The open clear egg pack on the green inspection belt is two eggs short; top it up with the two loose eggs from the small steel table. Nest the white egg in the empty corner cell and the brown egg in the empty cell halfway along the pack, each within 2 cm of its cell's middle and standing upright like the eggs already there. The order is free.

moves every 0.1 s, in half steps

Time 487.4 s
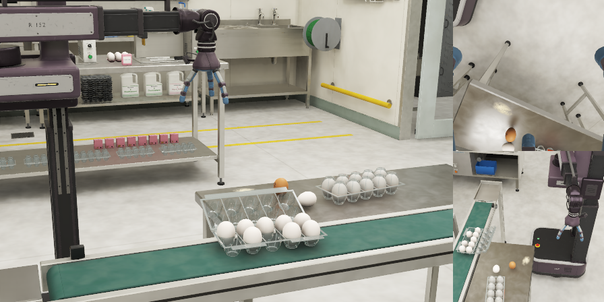C515 R482588741500600500594500534142t500418647i571541647m429541647e460527730

hold
R513500491t500506500i495497500m505497500
R533500476500502500500t500512500i490494500m510494500
R562500451500506500500t500511500i490494500m510494500
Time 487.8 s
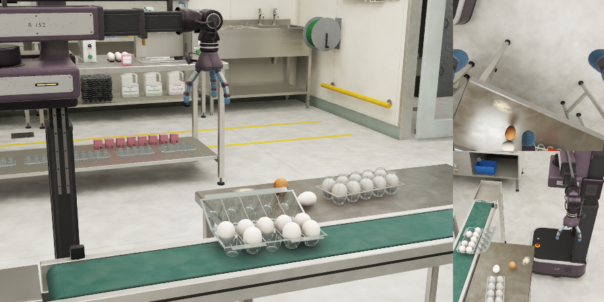C515 R486588739500600500594500534130t500427647i563536647m437536647e462527729

R587500429500508500500t500509499i491495499m509495499
R601500413500508500500t500506500i491495500m509495500
R604500403500508500500t500505500i490495500m510495500
R600500399500508500500t500506500i490494500m510494500
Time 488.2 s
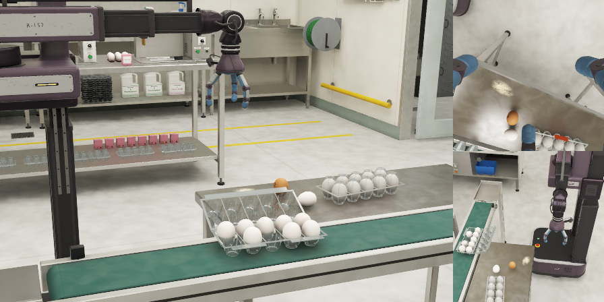C515 R504588723500600500596500529107t500435647i552530647m448530647e478527717

R597500394500508500500t500507500i490494500m510494500
R591500390498508498500t500508500i490494500m510494500
R587500387498508498500t500508500i490494500m510494500
R582500385498508498500t500508500i490494500m510494500
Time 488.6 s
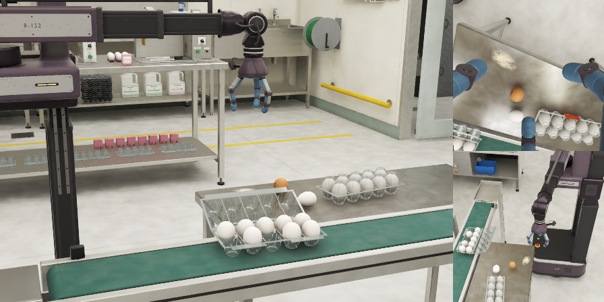C515 R521588702500600500597500524083t500445647i540523647m460523647e494527700

R580500382500508500500t500508500i490494500m510494500
R575500378500508500500t500509500i496497500m504497500
R571500375500508500500t500510500i495497500m505497500
R557500388498508500500t500512500
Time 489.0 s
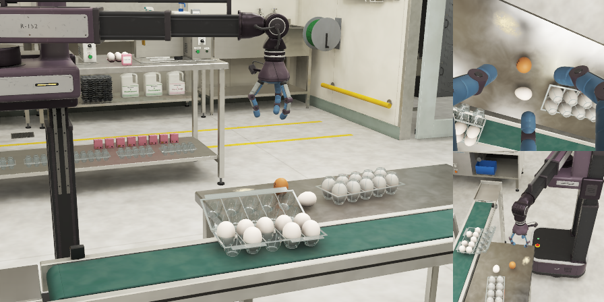C515 R534588680500600501598500519064t500456647i533519647m467519647e508527681

R545500409t500504499i493497498m507496498
R527500443498504500500t500514497i480489493m520489493
R513500471t500503500i500501500m500501500
Rt500511498i492495498m508496498
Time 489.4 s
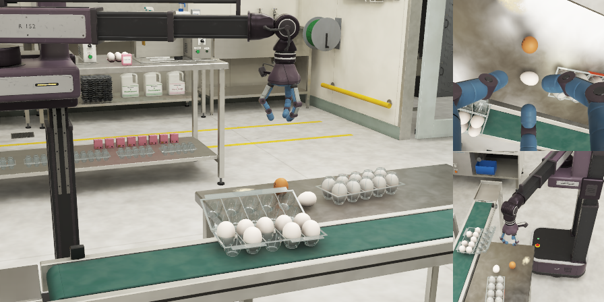C515 R539588670500600500599500517042t500466646i523514644m477514644e514527670

Rt500497501i510506503m490506503
Rt500497501
hold
R498502500i504502501
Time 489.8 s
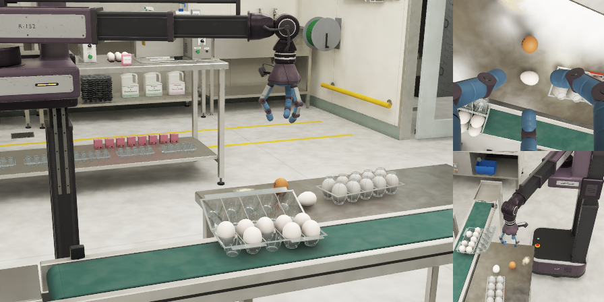C515 R539588670500600500599500516054t500464646i530518646m470518646e514527670

R498510500e498510500
R500522500e498524500
R500538500e500536500
R500552500e500548500
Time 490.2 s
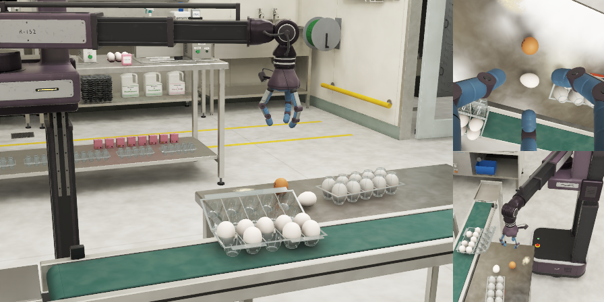C515 R539593670500600500599500516055t500464647i531518647m469518646e514530670

R500564500e498552500
R500564500e500552500
R500566500e500552500
R500566500e500552500
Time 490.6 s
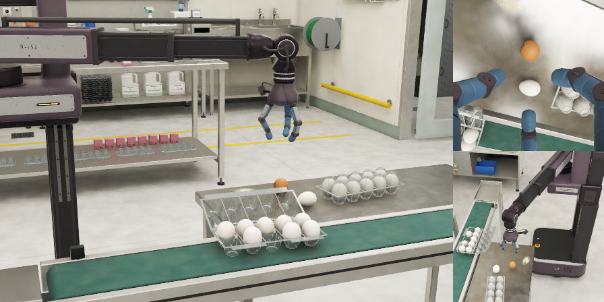C515 R539603670500600500599500516055t500464647i531518647m469518646e514540670

R500564500e500552500
R500566500e500552500
R500566500e498552500
R500564500e498552500
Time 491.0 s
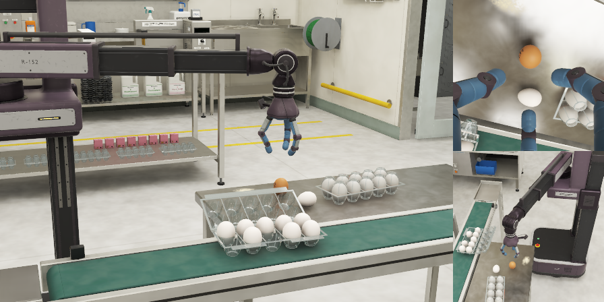C515 R539613670500600500599500516055t500464647i531518647m469518646e514550670

R500566500e498552500
R500566500e498552500
R500560500e498552500
R500550500e498550500
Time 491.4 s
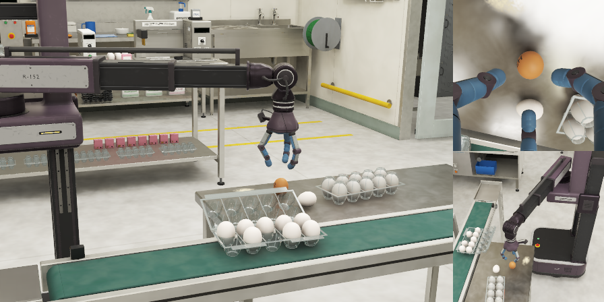C515 R539623670500600500599500516055t500464647i531518647m469518646e514560670

R498532500e498532498
hold
hold
R500498500
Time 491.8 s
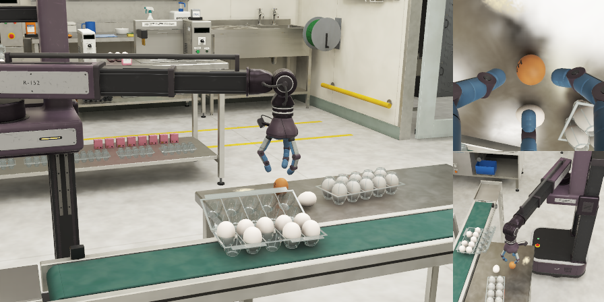C515 R539626670500600500599500516055t500464647i531518647m469518646e514564670

hold
hold
R502500502
R504500504
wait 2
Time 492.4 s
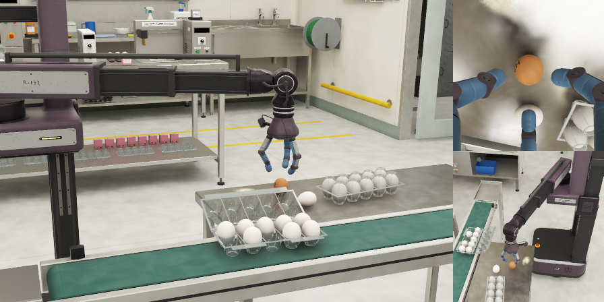C515 R539626670500600500599500516055t500464647i531518647m469518646e514564671

hold
hold
R500510500e498510498
R500526500e498528498
R500546500e498542498
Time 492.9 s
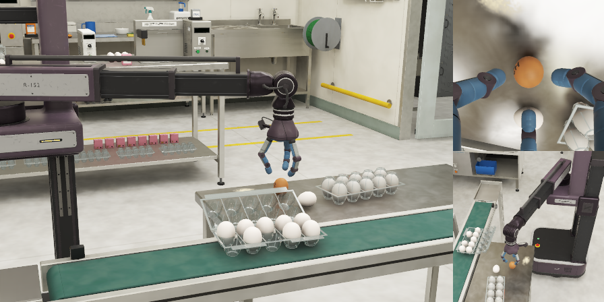C515 R539629670500600500599500516055t500464647i531518647m469518646e514566671

R500556500e498550498
R500556500e498554500
R498548500e498548500
R500530500e498530500
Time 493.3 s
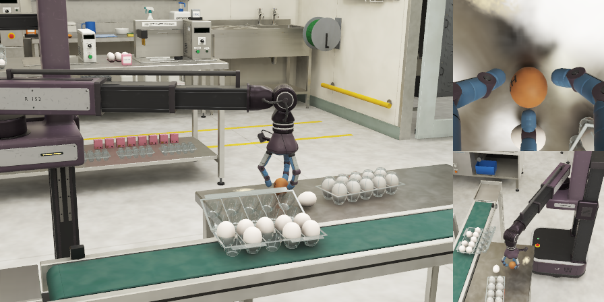C515 R539638670500600500599500516055t500464647i531518647m469518646e514576671

hold
R500500500
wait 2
Rt500501500i499499500m500499500
Rt500505500i496497500m504497500
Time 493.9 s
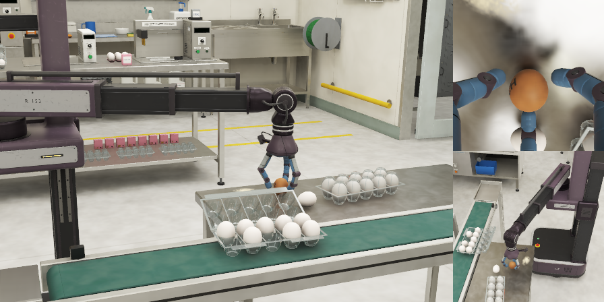C515 R539639670500600500599500516055t500465647i531518647m469518646e514577671

hold
Rt500505500i495497500m504498500
Rt500505500i495498500m504498500
Rt500505500i495498500m504498500
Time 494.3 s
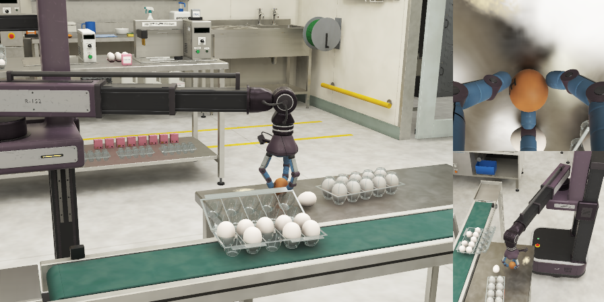C515 R539639670500600500599500516042t500471647i525515647m474515646e514577671

Rt500505500i495497500m504498500
Rt500501500i500499500m504498500
Rt500504498i494496497m505497498
Rt500509496i487493494m512493495
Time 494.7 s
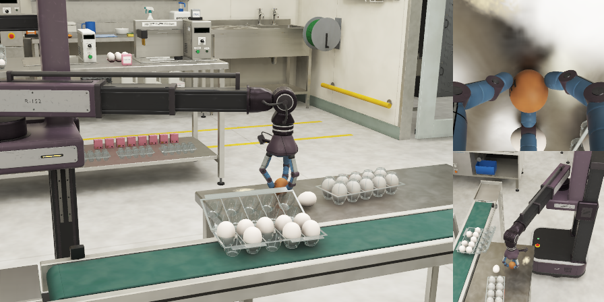C515 R539639670500600500599500516038t500473646i524514647m476514647e514577671

Rt500514495i482490492m516491493
Rt500512495i485491493m514492493
Rt500511496
hold
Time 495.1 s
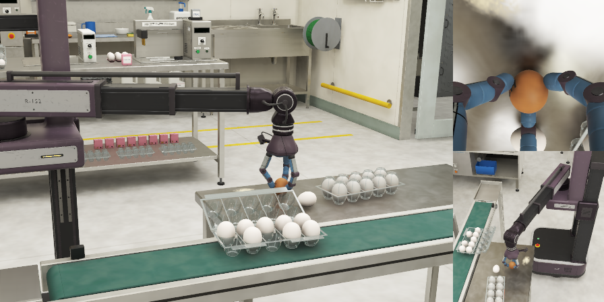C515 R539639670500600500599500516037t500474646i523513646m477513646e514577671

Rm514492494
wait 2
R500494500
R500482500e498482498
R500466500e498466498
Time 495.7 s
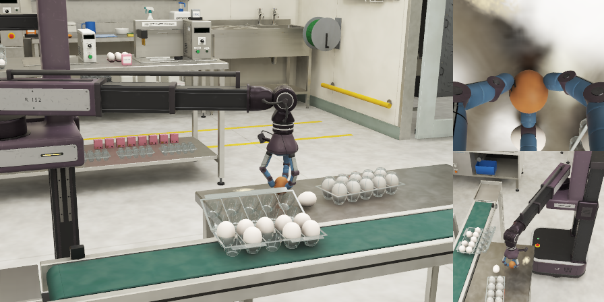C515 R539637670500600500599500516037t500474646i523513646m477513646e514576671

R500450500e498456498
R500436500e498448498
R500432500e498446498
R498432500e498448498
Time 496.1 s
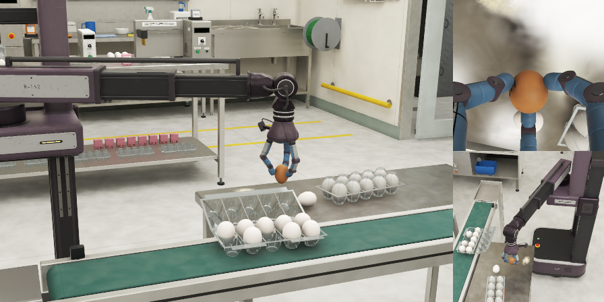C515 R539627670500600500599500516037t500474646i523513646m477513646e515567671

R498434500e498448498
R500434500e498448498
R500434500e498448498
R500436500e498448498
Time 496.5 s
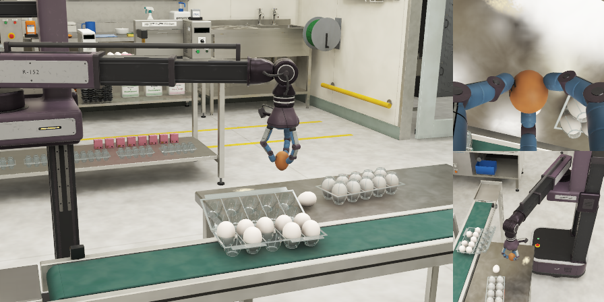C515 R539617670500600500599500516037t500474646i523513646m477513646e514557671

R500444500e498448498
R500460500e498460498
hold
hold
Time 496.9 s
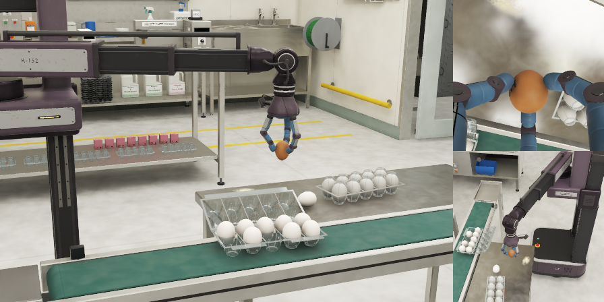C515 R539611670500600500599500516037t500474646i523513646m477513646e514549671

hold
hold
hold
R503500476500488500500
R504500448500472500500
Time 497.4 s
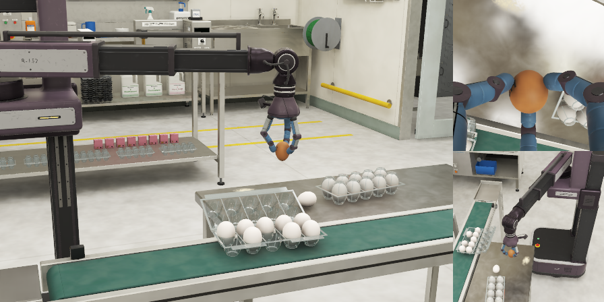C515 R540611668500600500598500521037t500474646i523513646m477513646e515550670

R506500410502454500500
R507500384502442500500
R505500370500436498500t500512495i484491493
R501500365500432498500t500514495i483490492m516490493
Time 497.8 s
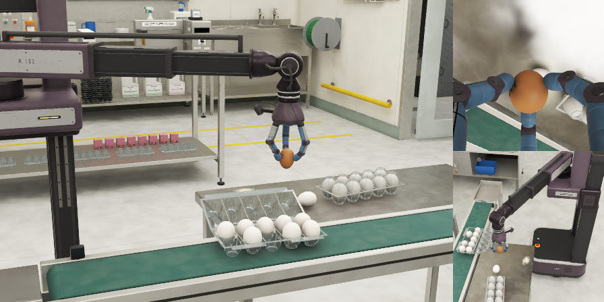C515 R541611648500600501584499554037t500474646i523513646m477513646e516550653

R495500365498432500500
R494500364498432500500
R489500366498434500500
R485500367500434500500
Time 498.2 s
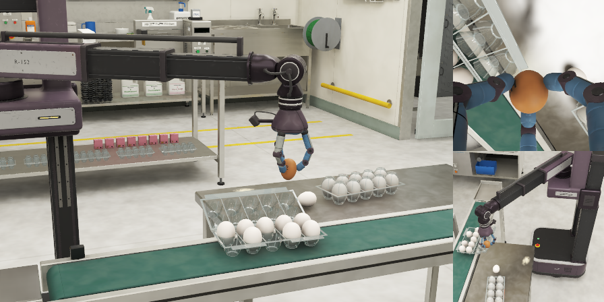C515 R539611623500600500554499584036t500474646i523513646m477513646e515550631

R479500367500432500500
R477500367500432500500
R473500368498434500500
R469500370498434500500
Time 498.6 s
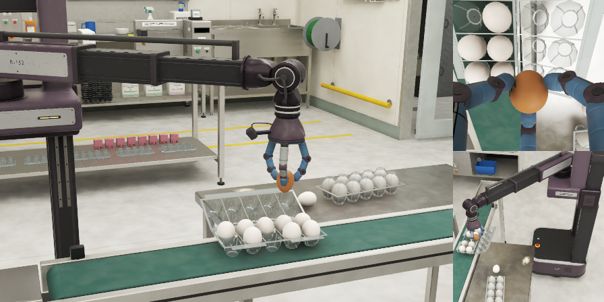C515 R535611598500600501515499599036t500474646i523513646m477513646e512550609

R465500369498434500500
R462500373500436500500
R466500393500446500500
R473500422500460500500
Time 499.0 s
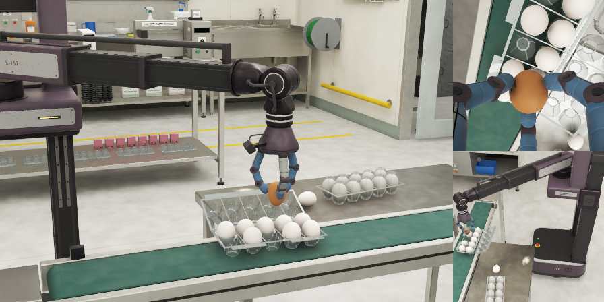C515 R528611576500600501477499597036t500474646i523513646m477513646e506550589

R483500458498476500500
hold
R498500496
hold
hold
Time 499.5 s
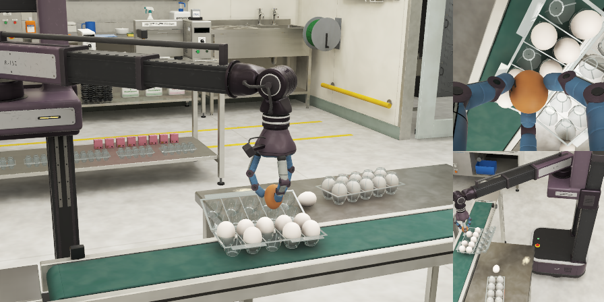C515 R527611573500600500470500595036t500474646i523513646m477513646e505550584

hold
hold
R500508500e498510498
R500524500e498524498
R500542500e498540498
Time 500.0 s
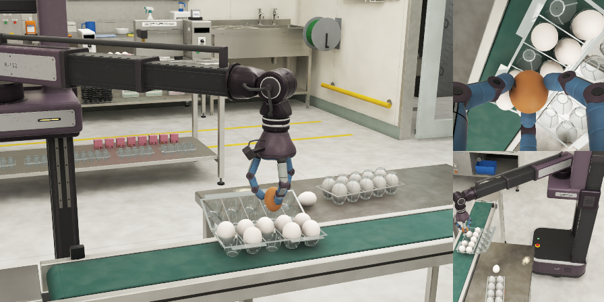C515 R527614573500600500470500595036t500474646i523513646m477513646e505551584

R500558500e498550500
R500564500e498554500
R500566500e498552500
R500564500e498552500
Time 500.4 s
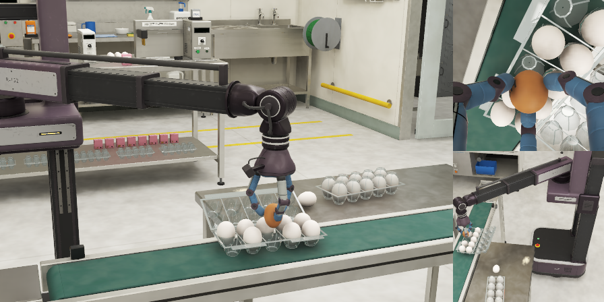C515 R527624573500600500470500595036t500474646i523513646m477513646e505561584

R500564500e498552500
R500560500e498552500
R500548500e498548498
Re498530500
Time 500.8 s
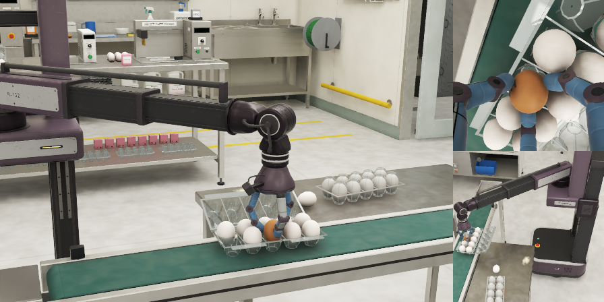C515 R527633573500600500470500595036t500474646i523513646m477513646e505571584

hold
hold
hold
R500502500t500510496i488493495m512493495
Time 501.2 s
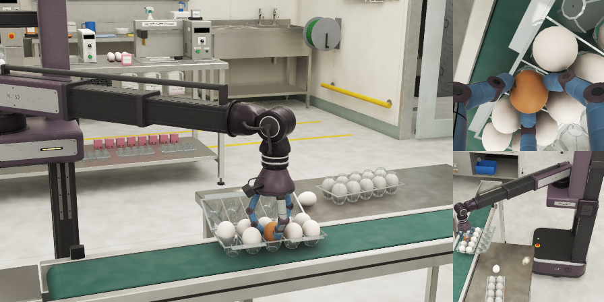C515 R527634573500600500470500595036t500474646i523513646m477513646e505572584

Rt500503499i496498499m504498499
Rt500499500i501500500m499500500
Rt500499500i501501500m499501500
Rt500498500i501501500m499501500
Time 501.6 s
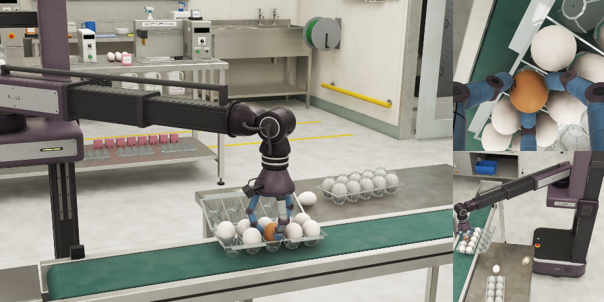C515 R527634573500600500470500595040t500472646i524515647m475514646e505572584

Ri501501500m499501500
Rt500498500m499500500
Ri502500500m499500500
Rt500499500
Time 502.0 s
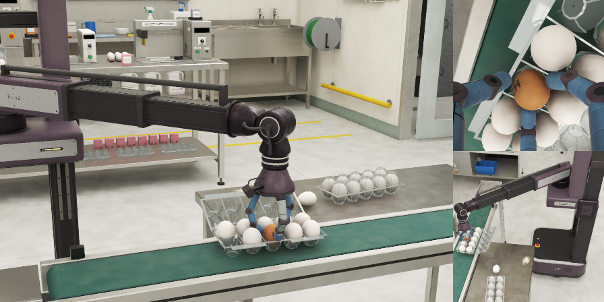C515 R527634573500600500470500595043t500471646i526515647m474515646e505572584

Rt500499500i501500500
hold
Rm500501500
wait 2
R500498500
R500486500e498488498
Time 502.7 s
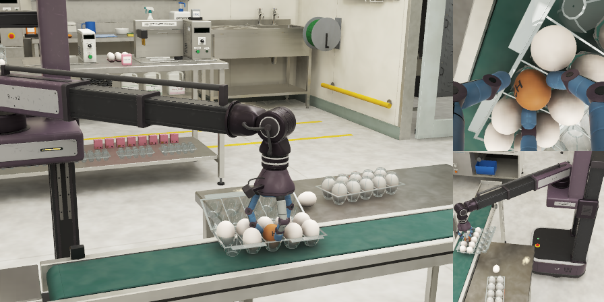C515 R527634573500600500470500595044t500470646i526515647m474515646e505572584

R500470500e498470498
R498452500e498456498
R498442500e498448498
R500442500e498446498
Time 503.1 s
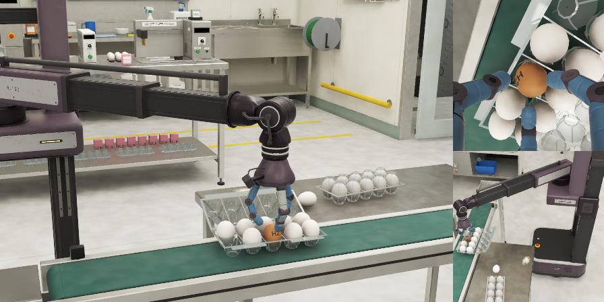C515 R527627573500600500470500595044t500470646i526515647m474515646e505565584

R500452500e500452498
R500468500e500470498
hold
hold
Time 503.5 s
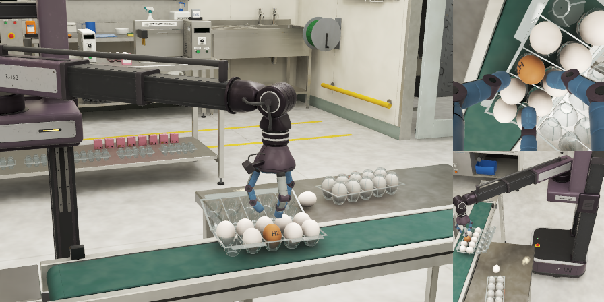C515 R527620573500600500470500595044t500470646i526515647m474515646e505559584

R500502500
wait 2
Rt500505502i506503500m494503500
Rt500506501
Rt500515495i506503500m494503500
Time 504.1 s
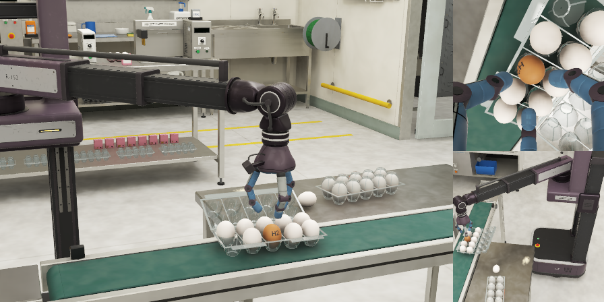C515 R527620573500600500470500595047t500473648i530517647m470517646e505559584

Rt500516493i506504500m494503500
Rt500515493
Rt500514491
Rt500514490
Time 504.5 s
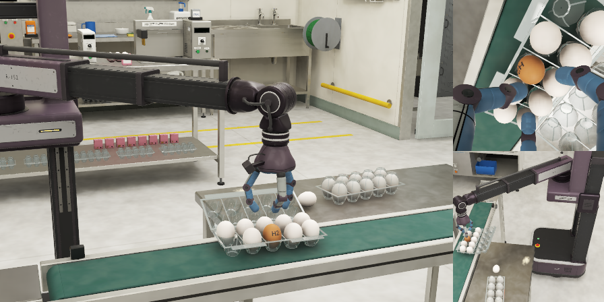C515 R527620573500600500470500595043t500492639i535520647m465520646e505559584

Rt500513490
Rt500510493
Rt500509494
Rt500508495
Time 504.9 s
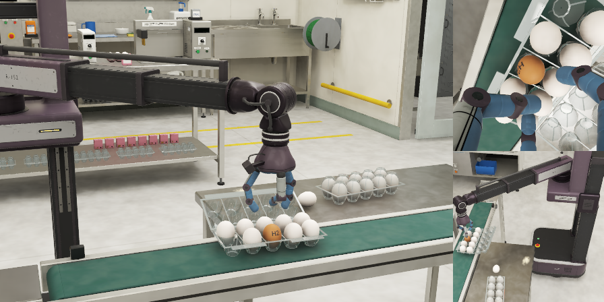C515 R527620573500600500470500595043t500507629i536521647m465520646e505559584

Rt500509490
Rt500509492
R502500504500502500500t500512487
R513500524500512504500t500511487
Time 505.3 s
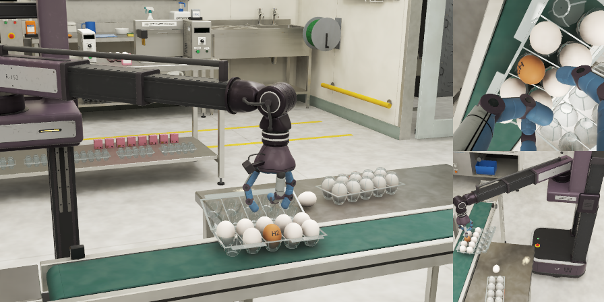C515 R527620573500600500470500595051t500519618i536521647m465520646e505559584

R529500550499528508500
R550500586496548514500t500504493
R561498614494562517500t500502495
R567496633490570521500t500501496
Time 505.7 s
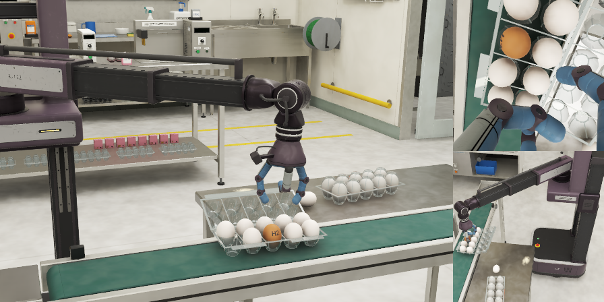C515 R534620586493600499496501600056t500527606i536521647m465520646e516559597

R565494638486574520500t500500496
R560492642480574518500t500500496
R554490641476574515500t500500496
R550488643472572515500
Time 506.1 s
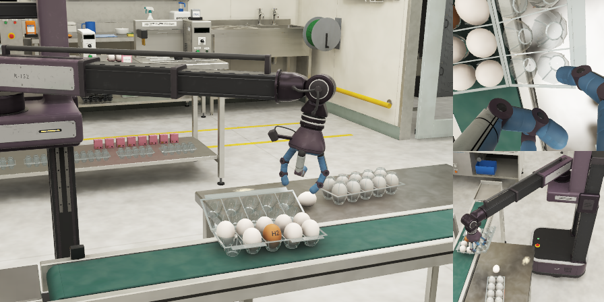C515 R545619612479598494540514591057t500527601i536521647m465520646e534559622

R546488644470570513500
R542488646469570510500
R536486643467566508500t500501501
R528488620469556506500t500501502
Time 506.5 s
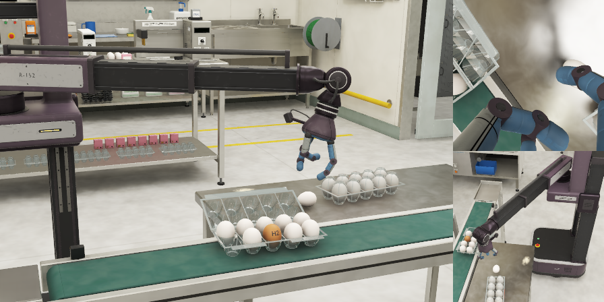C515 R553617638468594487573533560057t500528600i536521647m465520646e548559649

R519490593475542503500t500501502
R510494552486524500500t500500502
R503496523494510499500t500500501
hold
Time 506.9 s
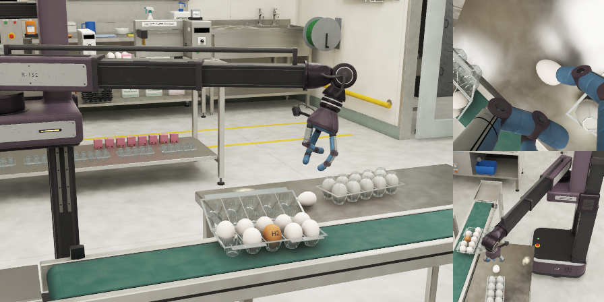C515 R556615650464591482582540541057t500528602i536521647m465520646e553559663

hold
hold
hold
R500504498
R500518498e500518498
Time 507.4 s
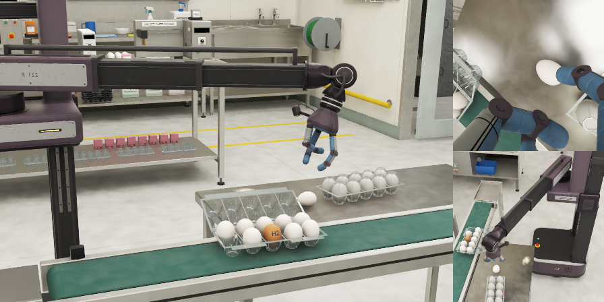C515 R556615650464591482582540541058t500528602i536521647m465520646e553559662

R500536500e500536498
R500550500e498548498
R500554500e500552500
R500548500e500548500
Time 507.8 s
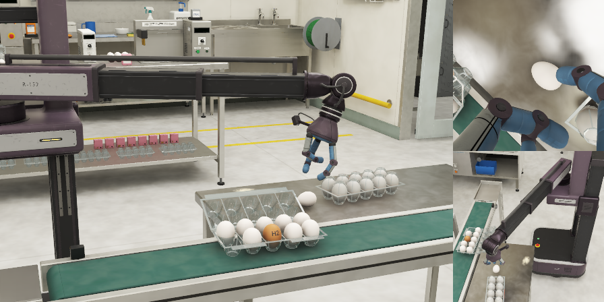C515 R556623650464592482582540541057t500528603i536521647m465520646e553567662

R500532500e500532500
hold
hold
hold
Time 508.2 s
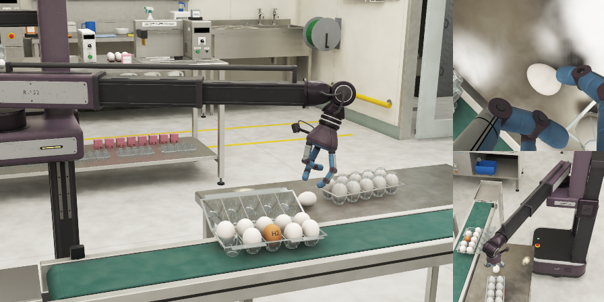C515 R556627650464592482582540541058t500528602i536521647m465520646e553571662

hold
hold
hold
R498510500e500510500
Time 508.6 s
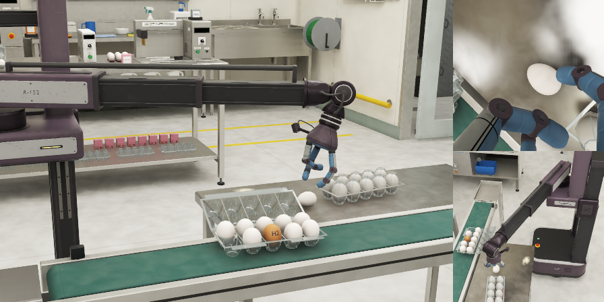C515 R556627650464592482582540541057t500528603i536521647m465520646e553571662

R498526500e500528500
R500546500e498542498
R500556500e498550498
R500556500e500554498
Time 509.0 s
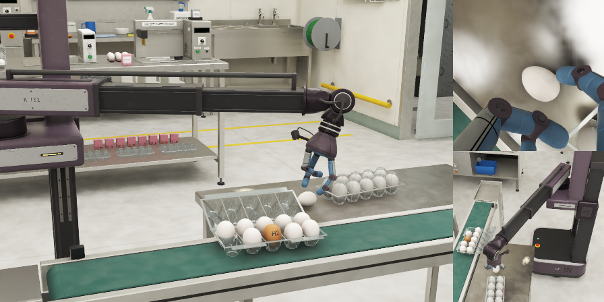C515 R556634650464592482582540541058t500528602i536521647m465520646e553577662

R500548500e502548500
R500530500e504532500
hold
hold
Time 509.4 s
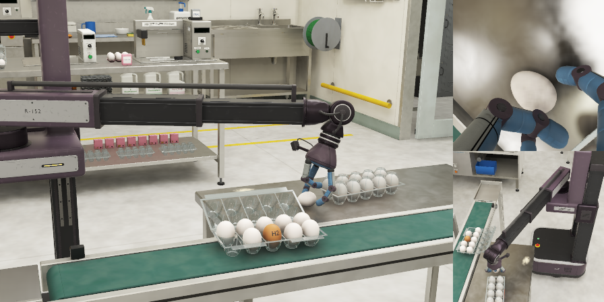C515 R556640650464592482582540541057t500528602i536521647m465520646e553584662

hold
hold
hold
Ri497498500m503498500
Ri495497502m505497502
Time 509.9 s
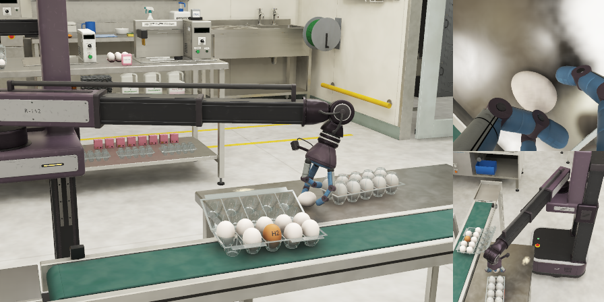C515 R555640650464592482582540541057t500528603i535521647m465520646e553584662

Ri495497502m505497502
Ri495497502m505497502
Ri495497502m505497502
Ri495497502m505497502
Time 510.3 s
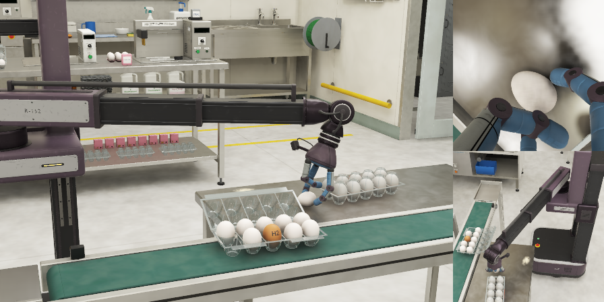C515 R555640650464592482582540541048t500528602i530517649m471517649e553584662

Ri495497501m505497501
Ri493496500m507496500
Ri493496500m507497501
Ri493497500
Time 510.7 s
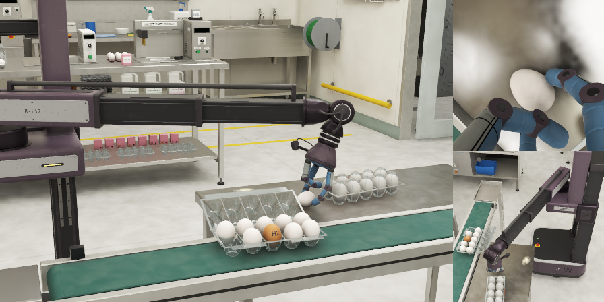C515 R555640650464592482582540541043t500528603i527514651m474514651e553584662

Ri491498500m508499500
Ri490499499m511499499
Rm511499498
R500498498
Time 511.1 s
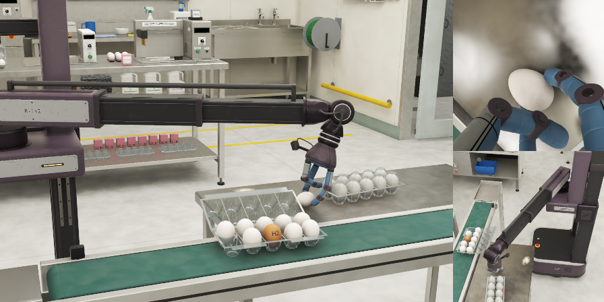C515 R555640651464592482582540541042t500528602i526513652m474513653e553584663

R500490498e500490498
R500474498e500476498
R500456500e502460500
R498440500e506450503
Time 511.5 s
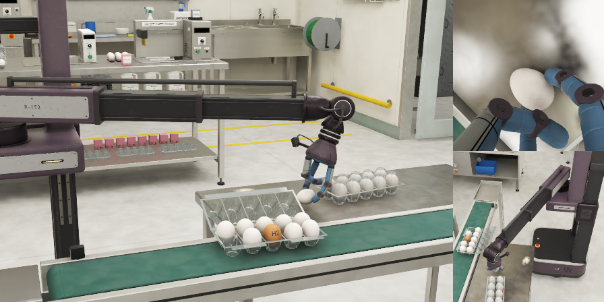C515 R556636650464592482582540541042t500528602i526513652m474514653e553580662

R500432500e508446503
R500434500e508448503
R500436500e504448500
R500444500e498448500
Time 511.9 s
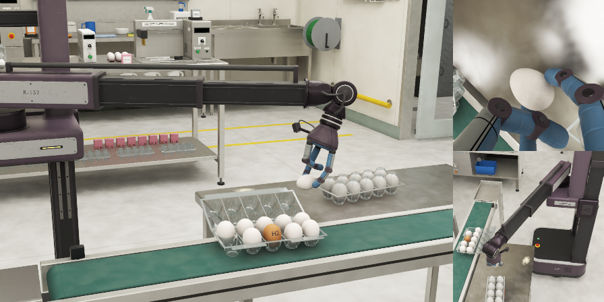C515 R556626650462591481581542541042t500528602i526513652m474514653e554570663

R500458500e494456497
hold
hold
hold
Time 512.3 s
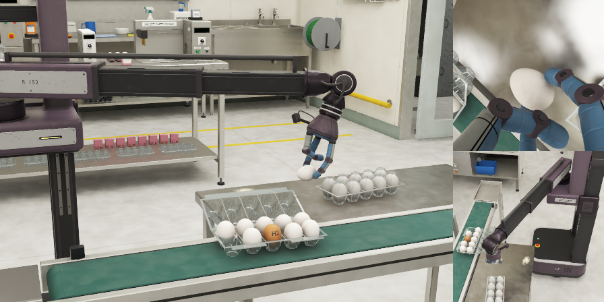C515 R556620650464592482582540541042t500528602i526513652m474514653e553564662

hold
hold
hold
R500496500
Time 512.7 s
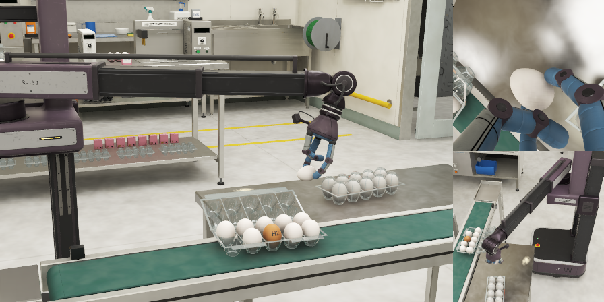C515 R556621650464592482582540541042t500528603i526513652m474514653e553564662

R500484500e500486500
R498466500e500468500
R498450500e502454500
R498442500e504448500
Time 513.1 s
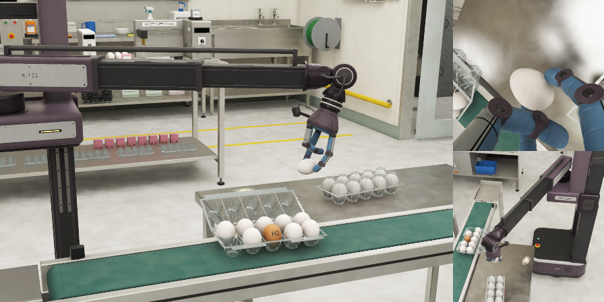C515 R555614650464591482582540541042t500528602i526513652m474514653e553559662

R500444500e504446500
R500454500e502454500
R500472500e500472500
hold
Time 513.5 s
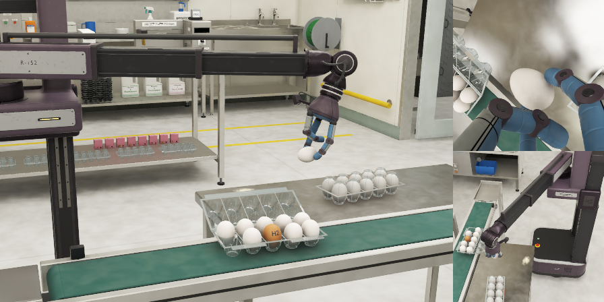C515 R555607650464592482582540541042t500528603i526513652m474514653e553551662

hold
hold
hold
hold
R491506477505504493500
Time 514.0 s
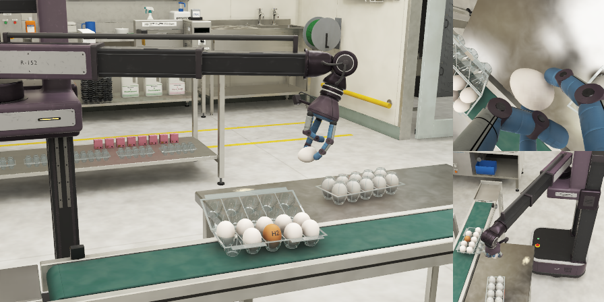C515 R555607650464592482582540541042t500528603i526513652m474514653e553551662

R480514447510506483500
R460522407516510468500
R449524385519514456500
R438520370520518446500
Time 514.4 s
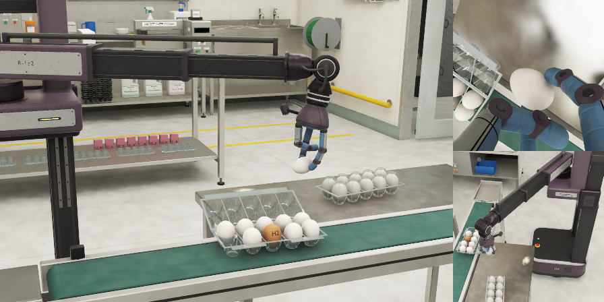C515 R549611634483598494591518538042t500528602i526513653m474514653e538551645

R435510368521522442500
R431498367519524440500
R426486371515526437500
R422474376511530439500
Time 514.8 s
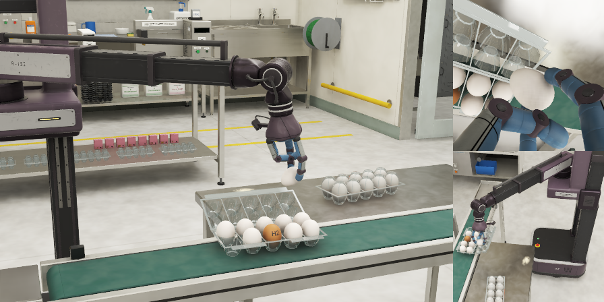C515 R537611610521598505595478523042t500528603i526513653m474514653e505551618

R419464382507532440500
R418456388504532444500
R416448392502532446500
R411444397500534448500
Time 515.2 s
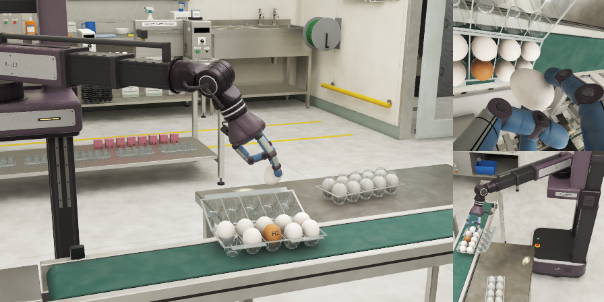C515 R523602589555584500584445503042t500528602i526513653m474514653e471551603

R409440403500534452500
R406440409497534455500
R405440415497534459500
R417448430496530465500
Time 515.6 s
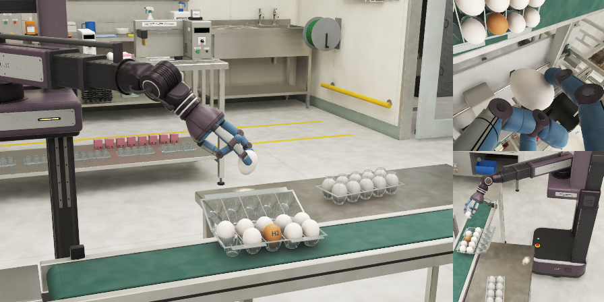C515 R506591572574565484564424488042t500528603i526513653m474514653e443551597

R435460450497522475500
R465476474498512486500
R485490488
hold
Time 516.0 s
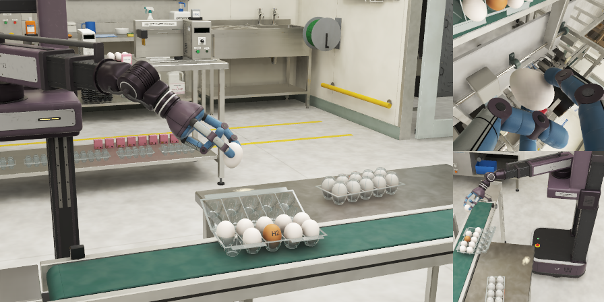C515 R500587567578558478556419484042t500528602i526513653m474514653e432551596

hold
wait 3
R502500500
R504498498
hold
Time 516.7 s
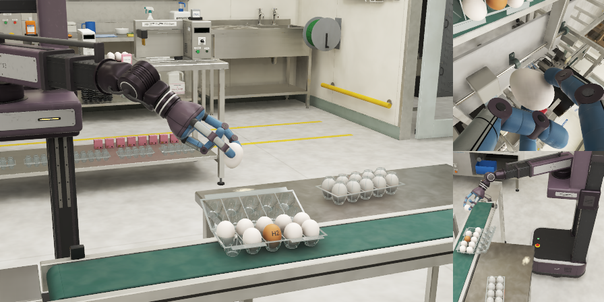C515 R500587567578558478556419484042t500528602i526513653m474514653e433551596

hold
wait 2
R500502500
R500510500e500510502
R500522500e500522502
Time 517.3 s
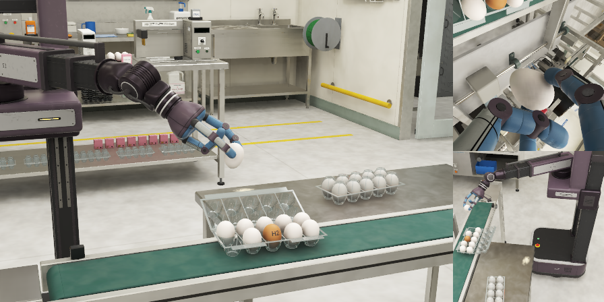C515 R501587567578559478556419484042t500528602i526513653m474514653e433551596

R500536500e498538502
R500548500e500546502
R498558500e502550500
R498564500e504552500
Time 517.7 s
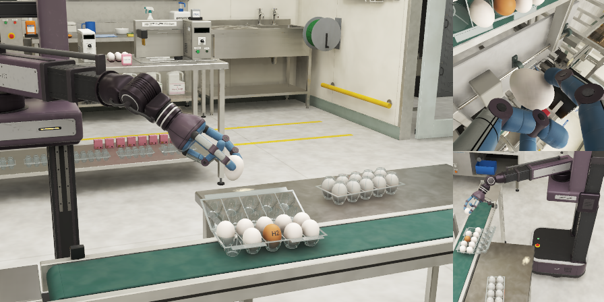C515 R500595567578559478557419484042t500528603i526513653m474514653e433559596

R500564500e504552500
R500560500498500498500e502552500
R500560500e502552502
R500558500e500552502
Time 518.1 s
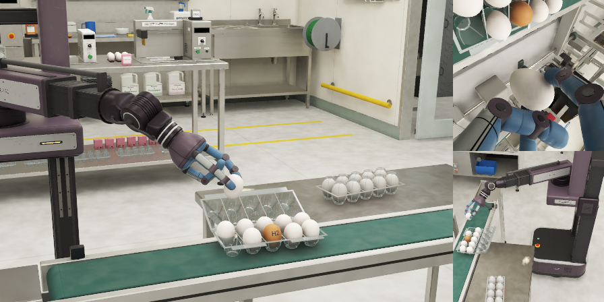C515 R500606567577560478558420484042t500528602i526513653m474514653e433569596

R500556500e500552500
R500558500e500552500
R500558500e500552500
R500560500e502552500
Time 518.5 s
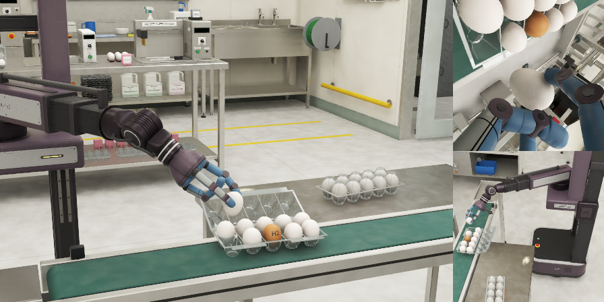C515 R500616567577560478558420484042t500528602i526513653m474514653e433579596

R500560500e500552500
R498558500e500552500
R498558500e500552500
R500558500e500552500
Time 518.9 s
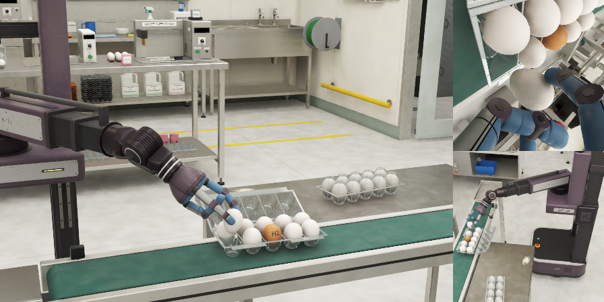C515 R500626567577560478558420484042t500528602i526513653m474514653e433589596

R500556500e500552500
R500550500e498552502
R500540500e496548502
R500526500e496532502
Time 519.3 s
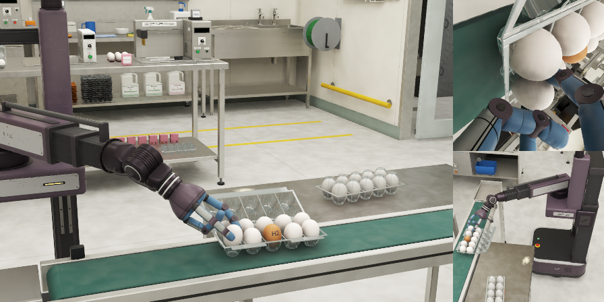C515 R500635567578559478557419484042t500528602i526513653m474514653e433599596

hold
hold
hold
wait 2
Ri500501500m500501500
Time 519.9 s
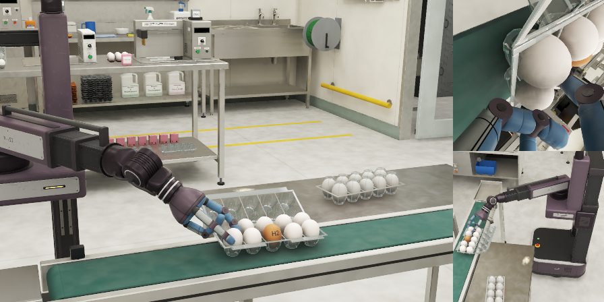C515 R500636567578558478556419485042t500528602i526513653m474514653e433600596

Ri505504499m495503499
Rm495504499
Ri505504499m495504499
Ri505504498m495503498
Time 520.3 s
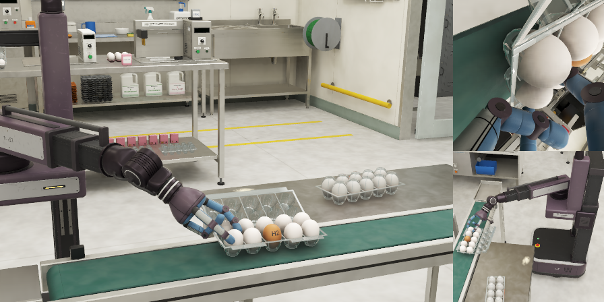C515 R500636567578558478556419485049t500528602i531517652m470517652e433600596

Ri505504498m495503498
Ri505503498m495503498
Ri505503498m495503498
Ri502502498m497502498
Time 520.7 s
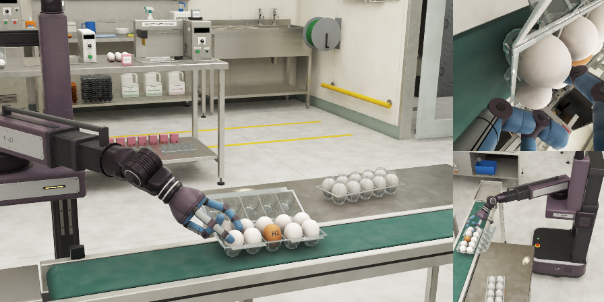C515 R500636567578558478556419485058t500528602i536521649m465520649e433600596

Ri500500498m499501498
Rm501500498
hold
Ri500500499
hold
R500492500e500492500
R500476500e500478500
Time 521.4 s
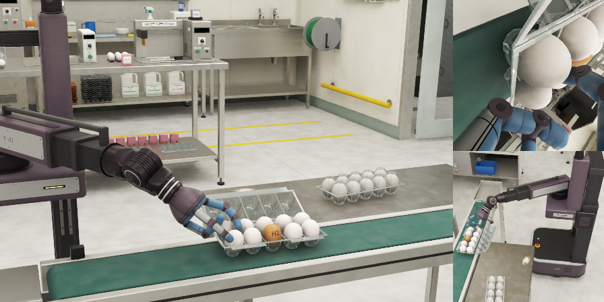C515 R500636567578558478556419485058t500528602i536521647m465521647e433600596

R500458500e500460500
R500442500e498450502
R500432500e494446503
R500434500e494448501
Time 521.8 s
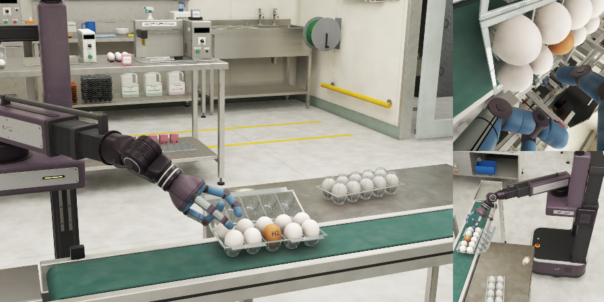C515 R501627567579557477555418485058t500528603i536521647m465521647e433592596

R498440500e498448502
R500442500e500448500
R500442500e500448500
R500446500e502448500
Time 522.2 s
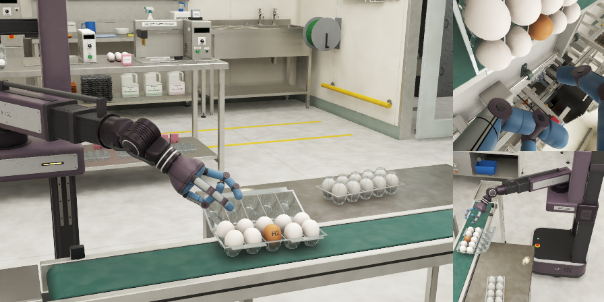C515 R500617567579557477555418485058t500528602i536521647m465521647e432582596

R500458500e504452498
R500476500e504470498
hold
hold
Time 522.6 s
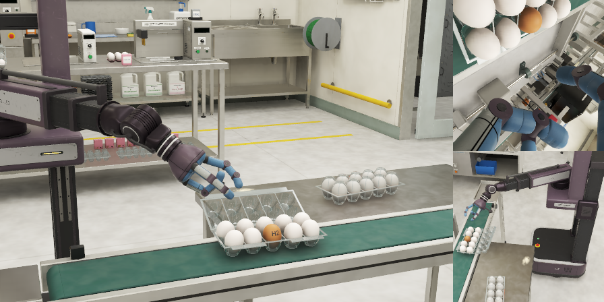C515 R500611567578558478556419484058t500528603i536521647m465521647e433575596

hold
hold
R477498507t500492514i487493500m512493500
R452498519t500459539i492496500m507496500
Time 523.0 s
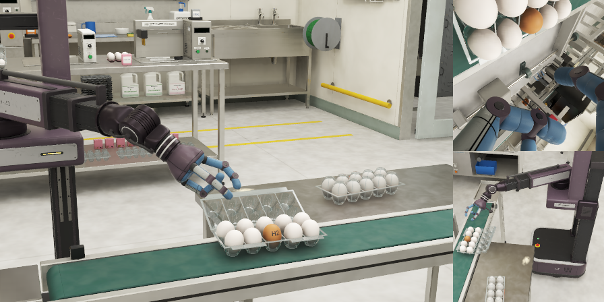C515 R499611567578558478556419485047t500524611i531518647m469518647e432575596

R415498535t500443540i499499500m501499500
R396500544t500444527i509505500m491505500
R402500545t500462509i514508500m486508500
R423500537t500471503i514508500m486508500
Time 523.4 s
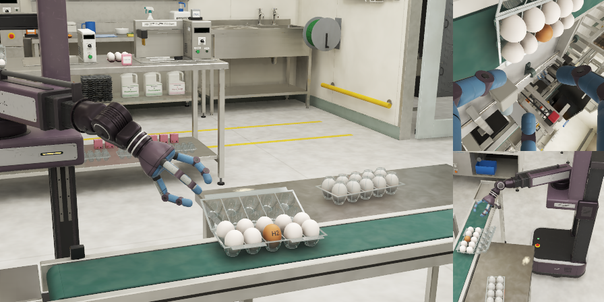C515 R481611575578558478556419485068t500462646i538522647m462522647e416575604

R457500521t500482501
hold
hold
hold
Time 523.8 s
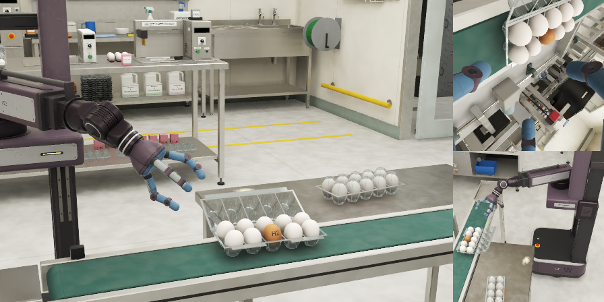C515 R478611577578558478556419485088t500447647i545526647m455526647e411575607

hold
hold
hold
hold
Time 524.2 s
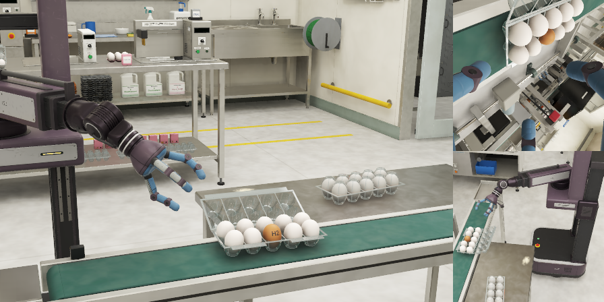C515 R478611577578558478556419485089t500447647i545526647m455526647e411575607

hold
hold
hold
hold
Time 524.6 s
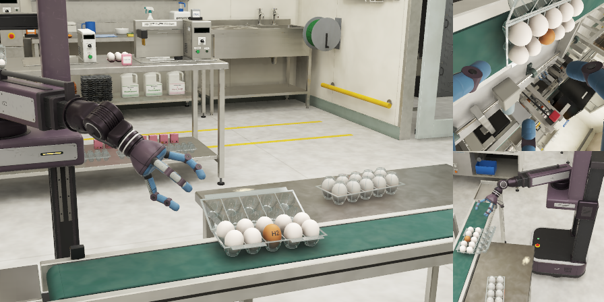C515 R478611577578558478556419485089t500447647i545526647m455526647e411575607

done
